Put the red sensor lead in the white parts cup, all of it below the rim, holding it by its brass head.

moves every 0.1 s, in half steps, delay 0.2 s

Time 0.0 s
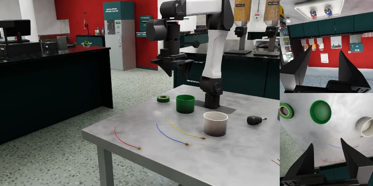C518 R537557470500600500571500430075 L632565333432535436558473423075

hold
R498500496500498500500
R495500489498494501495
R485502476494486501500
R475504459492478502493
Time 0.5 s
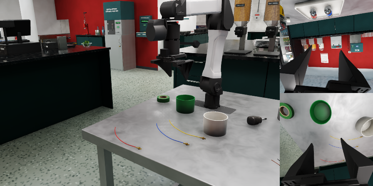C518 R537557470500600500571500430075 L632565333432535436558473423075

R464506442487470502500
R455508426486460503492
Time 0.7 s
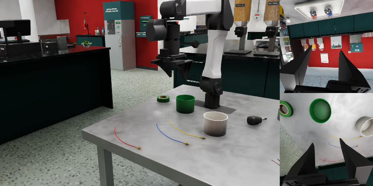C518 R536557468499600499574500432070 L632565333432535436558473423075

R448512412482452505500
R443516401480444506491
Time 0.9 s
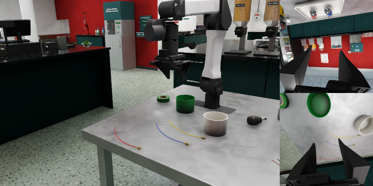C518 R532558462499600494581498441055 L632565333432535436558473423075

R438522397478440505500
R436526393478438505491
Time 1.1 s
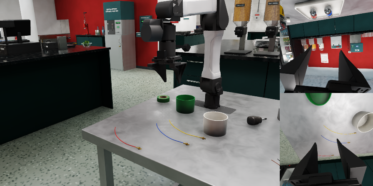C518 R528559456499599490587496451055 L632565333432535436558473423075

R439532394478434505500
R440538396475432504492
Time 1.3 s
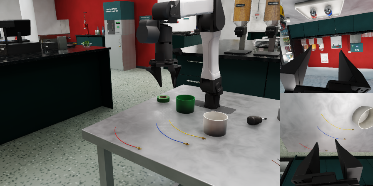C518 R521561444500598481596495474037 L632565333432535436558473423075

R443546399473430505500
R448550403473428505495
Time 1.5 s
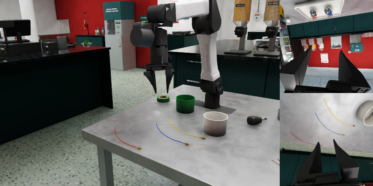C518 R517563437502597476599495489037 L632565333432535436558473423075

R453552412474426507500
R457554421473424505500
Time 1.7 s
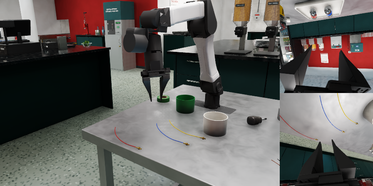C518 R511567427507595469599497512029 L632565333432535436558473423075

R465554432473428505500
R472552440473432505500
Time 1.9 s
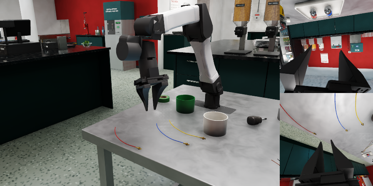C518 R507572419513592464594500535024 L632565333432535436558473423075

R478544457478442505500
R484538468481450503497
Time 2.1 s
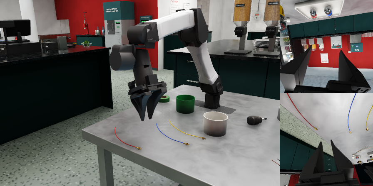C518 R503578411522589459580508560024 L632565333432535436558473423075

R489530479487462502497
R493520486491474500500
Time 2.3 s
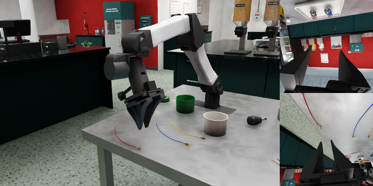C518 R501581408527587458570512570024 L632565333432535436558473423075

R495512491496486500500
hold
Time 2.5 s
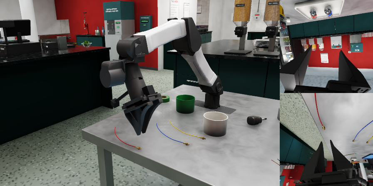C518 R499584406531585458560516578021 L632565333432535436558473423075

hold
hold
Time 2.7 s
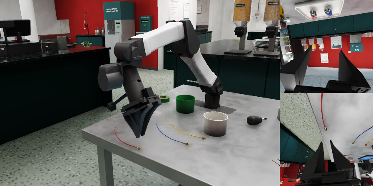C518 R499585405533585458556518581021 L632565333432535436558473423075

R502510499497498499500
R500518500496496500500
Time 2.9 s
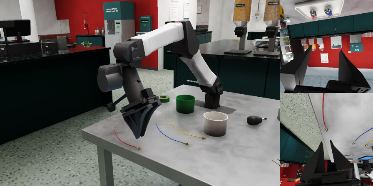C518 R499586405533585458556518581021 L632565333432535436558473423075

R500532500494494501500
R501538497494494501500
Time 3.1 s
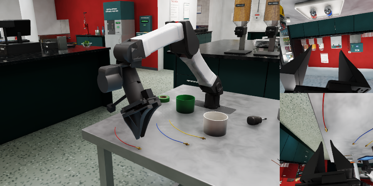C518 R499587405534584458555518581021 L632565333432535436558473423075

R501538497494496501500
R501530497
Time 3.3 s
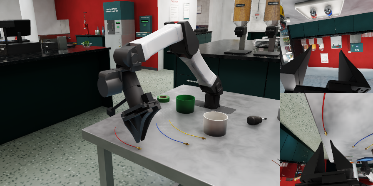C518 R499590405534584458554519582021 L632565333432535436558473423075

R502524499
R499514498
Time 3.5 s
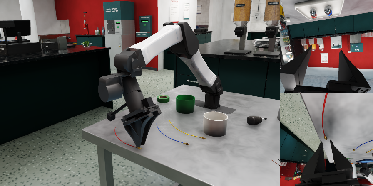C518 R499594405535583457553521582021 L632565333432535436558473423075

hold
R497512499501498502479
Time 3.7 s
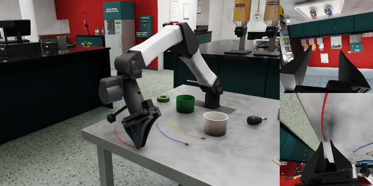C518 R499595405535583456553521582021 L632565333432535436558473423075

hold
hold
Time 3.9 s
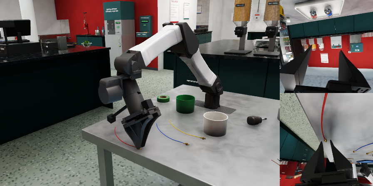C518 R500595405535583456553521582014 L632565333432535436558473423075

R495508498499500503500
hold
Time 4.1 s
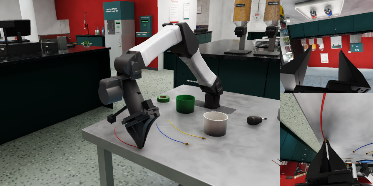C518 R500595405536583456553521582006 L632565333432535436558473423075

hold
R495504498
R495496498
R496480497498502501500
R497462499497506499500
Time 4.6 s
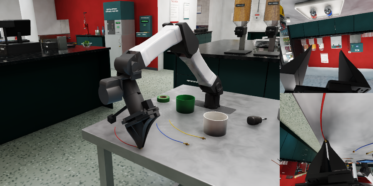C518 R500595405535582456553521582006 L632565333432535436558473423075

R504436500494512496500
R513416498492518493500
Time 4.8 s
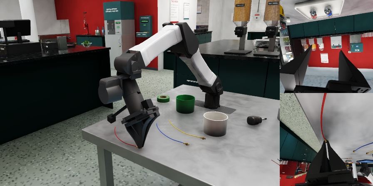C518 R499594405535582455554521582006 L632565333432535436558473423075

R520402499487526489500
R529396499486530487500
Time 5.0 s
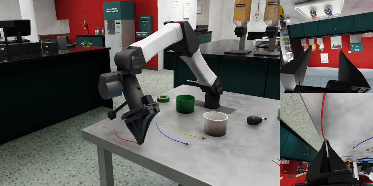C518 R500589405534581453556522580006 L632565333432535436558473423075

R536396500484534486500
R539398502483536484500
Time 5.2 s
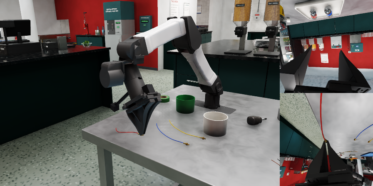C518 R501580405533579448563523574006 L632565333432535436558473423075

R545402504482536482500
R551410503482536482500
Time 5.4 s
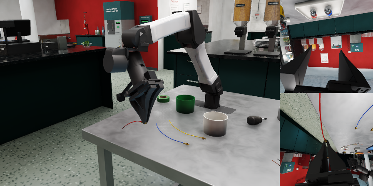C518 R504571405530575441571523566006 L632565333432535436558473423075

R555418503483536484500
R559426501481536485500
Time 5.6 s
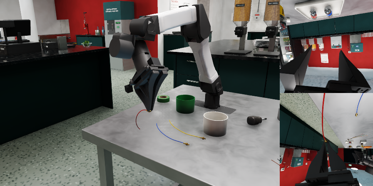C518 R508562405527570434579523556006 L632565333432535436558473423075

R563434499480536483500
R567442499482536482500
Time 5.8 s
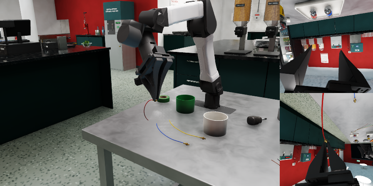C518 R514553405520564426588521542006 L632565333432535436558473423075

R569450503483536484500
R570456505484536486500
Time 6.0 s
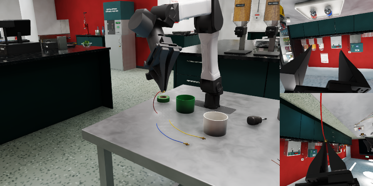C518 R519548405516559421592519533006 L632565333432535436558473423075

R571464506484536486500
R569472507484534486500
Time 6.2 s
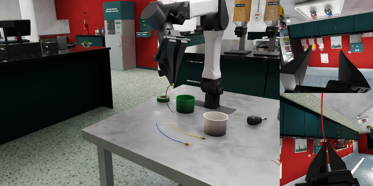C518 R525543406510554417596516522006 L632565333432535436558473423075

R564478507486530487500
R557484507487526489500
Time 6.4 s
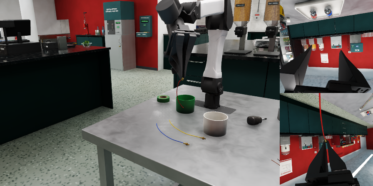C518 R532540406503549413599512510006 L632565333432535436558473423075

R550488506488524490500
R539492507489520492500
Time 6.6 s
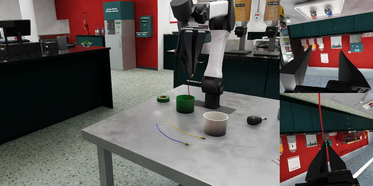C518 R538537407496545411600508500006 L632565333432535436558473423075

R527494504493514495500
R517496503495508496500
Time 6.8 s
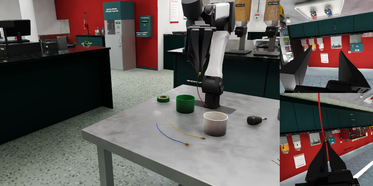C518 R543536407491543410600504492006 L632565333432535436558473423075

R509498500
hold
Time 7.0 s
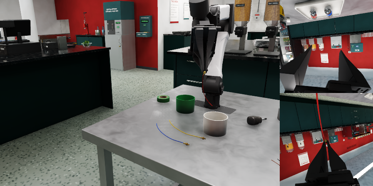C518 R546536408487541410599502487006 L632565333432535436558473423075

R500498500498502501500
hold
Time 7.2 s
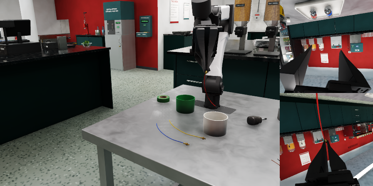C518 R547536408486540409599501486006 L632565333432535436558473423075

hold
R504510494
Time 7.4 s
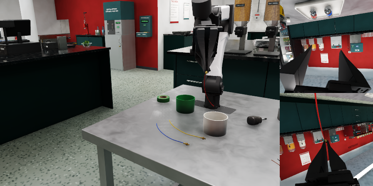C518 R547536408486540409599501486006 L632565333432535436558473423075

R507522487
R515536477497502499500
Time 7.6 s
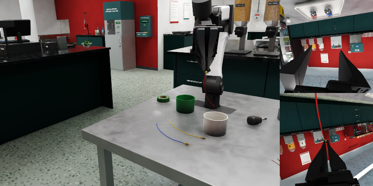C518 R547536408486540409599501485006 L632565333432535436558473423075

R521544467
R525548458499504498500
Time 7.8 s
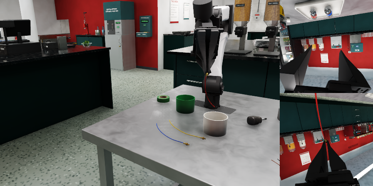C518 R548539407486540409599502485006 L632565333432535436558473423075

R528544454
R530540458
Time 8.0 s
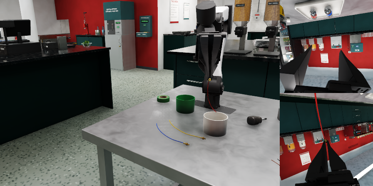C518 R550542405486540409599501485006 L632565333432535436558473423075

R534540469
R536538495500496500500
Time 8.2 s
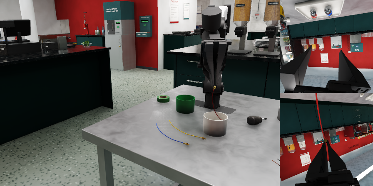C518 R552546401485540410599501484006 L632565333432535436558473423075

R536536522502488499500
R534534541504484498500
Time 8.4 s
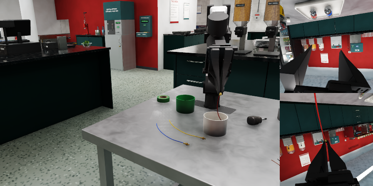C518 R555550397485540410599501484006 L632565333432535436558473423075

R534534548503480501500
R526538552501476502500
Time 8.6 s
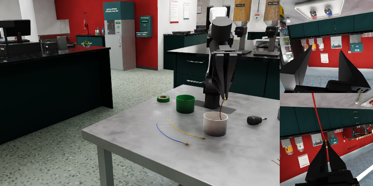C518 R559554399488541409599501487006 L632565333432535436558473423075

R516544553500472500500
R502548548496468500500
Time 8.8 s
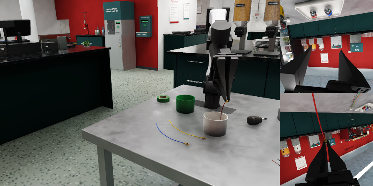C518 R562557403493541409600500493006 L632565333432535436558473423075

R492550545494464501500
R486544548492462502500
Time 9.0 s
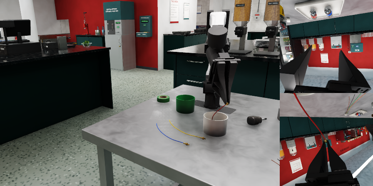C518 R564561408501542409600500501006 L632565333432535436558473423075

R485532550494464501500
R486516556496464500500
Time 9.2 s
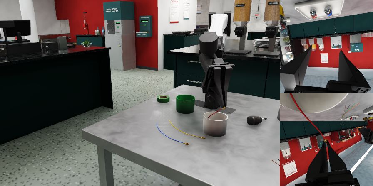C518 R563566413511541409599500512006 L632565333432535436558473423075

R487504563498466501500
R493500557501470502500
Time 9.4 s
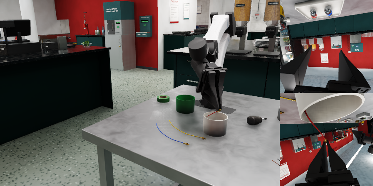C518 R561569417521539410597501523006 L632565333432535436558473423075

R501504546506476504500
R510520529514482506500
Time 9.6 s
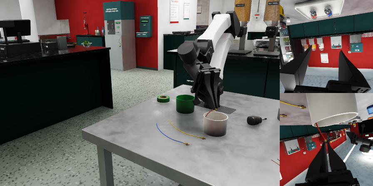C518 R560570424533539414593502536006 L632565333432535436558473423075

R514534515519486511500
R516544505524490512500
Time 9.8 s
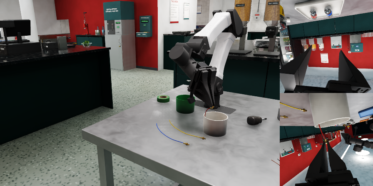C518 R560570428538541417590502543006 L632565333432535436558473423075

R513548500529492517500
R513548498532494519500
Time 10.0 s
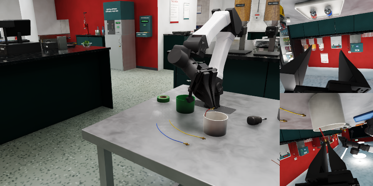C518 R561573429540546421589502546006 L632565333432535436558473423075

R512550496535496520500
R510550497538496521500
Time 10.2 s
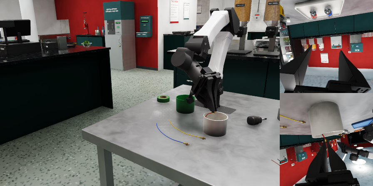C518 R563577429540554426587502549006 L632565333432535436558473423075

R508546498538496521500
R504536500532496519500
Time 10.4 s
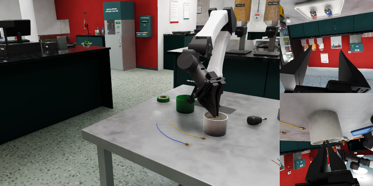C518 R564582429538565433586502550006 L632565333432535436558473423075

R505528502523498515500
R504518503515500508500
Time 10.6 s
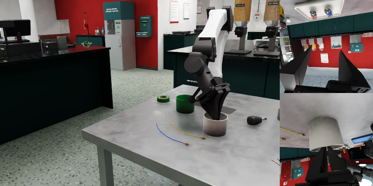C518 R565586428534574443585501552006 L632565333432535436558473423075

hold
hold
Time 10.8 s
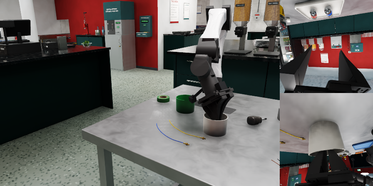C518 R566589428531581449585502553006 L632565333432535436558473423075

hold
R498500501500500500510
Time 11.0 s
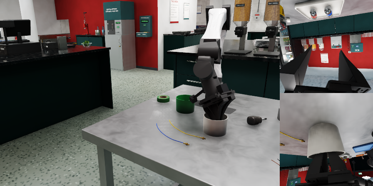C518 R566590429530582451585501553006 L632565333432535436558473423075

R498500501500500500507
hold
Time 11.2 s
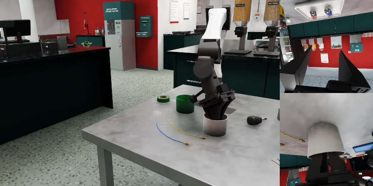C518 R566590429530582451585501553006 L632565333432535436558473423075

R500490500
R498478501
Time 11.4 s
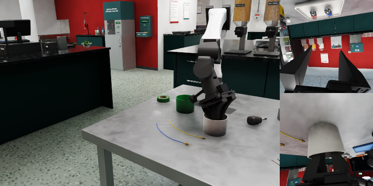C518 R566590429530582451585501553013 L632565333432535436558473423075

R499456503
R499438507
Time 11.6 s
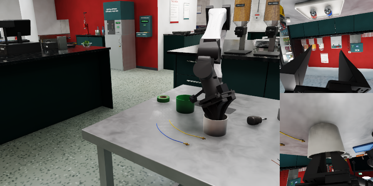C518 R566590429530582451585501553013 L632565333432535436558473423075

R494422514500500500500
R487416523
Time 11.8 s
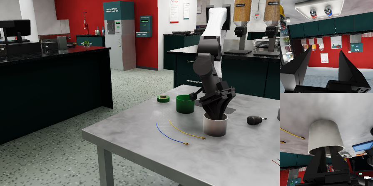C518 R566586429530582451585501553013 L632565333432535436558473423075

R482418531
R481424537499500498528
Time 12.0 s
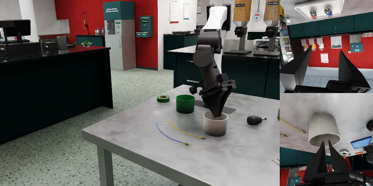C518 R565579430529582451585501553013 L632565333432535436558473423075

R483440533
R488458524
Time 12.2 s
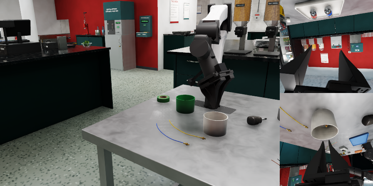C518 R563572432529582451585501553013 L632565333432535436558473423075

R494476514
hold
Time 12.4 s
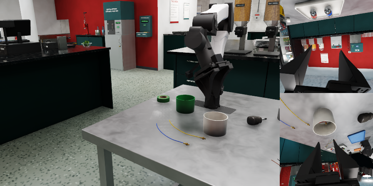C518 R561566436529582451585501552041 L632565333432535436558473423075

hold
R502498499497498499500
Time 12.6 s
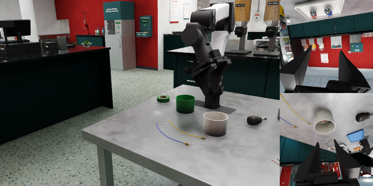C518 R560563437529582451585501552041 L632565333432535436558473423075

hold
hold
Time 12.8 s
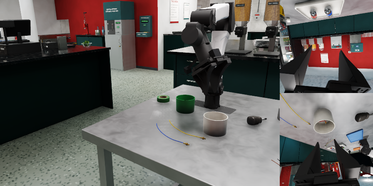C518 R560563437529582451585501552041 L632565333432535436558473423075

hold
hold
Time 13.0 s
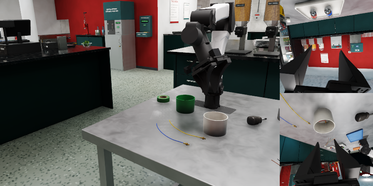C518 R560563437530582451585501553041 L632565333432535436558473423075

hold
hold
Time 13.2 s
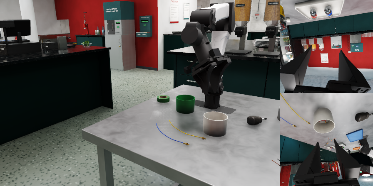C518 R560563437530582451585501553041 L632565333432535436558473423075

hold
hold
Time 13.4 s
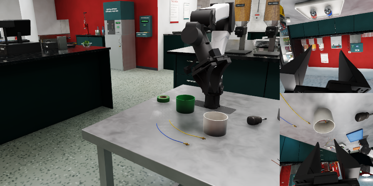C518 R560563437530582451585501553041 L632565333432535436558473423075

hold
hold
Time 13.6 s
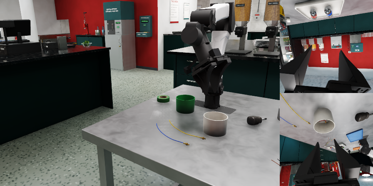C518 R560563437530582451585501553041 L632565333432535436558473423075

done
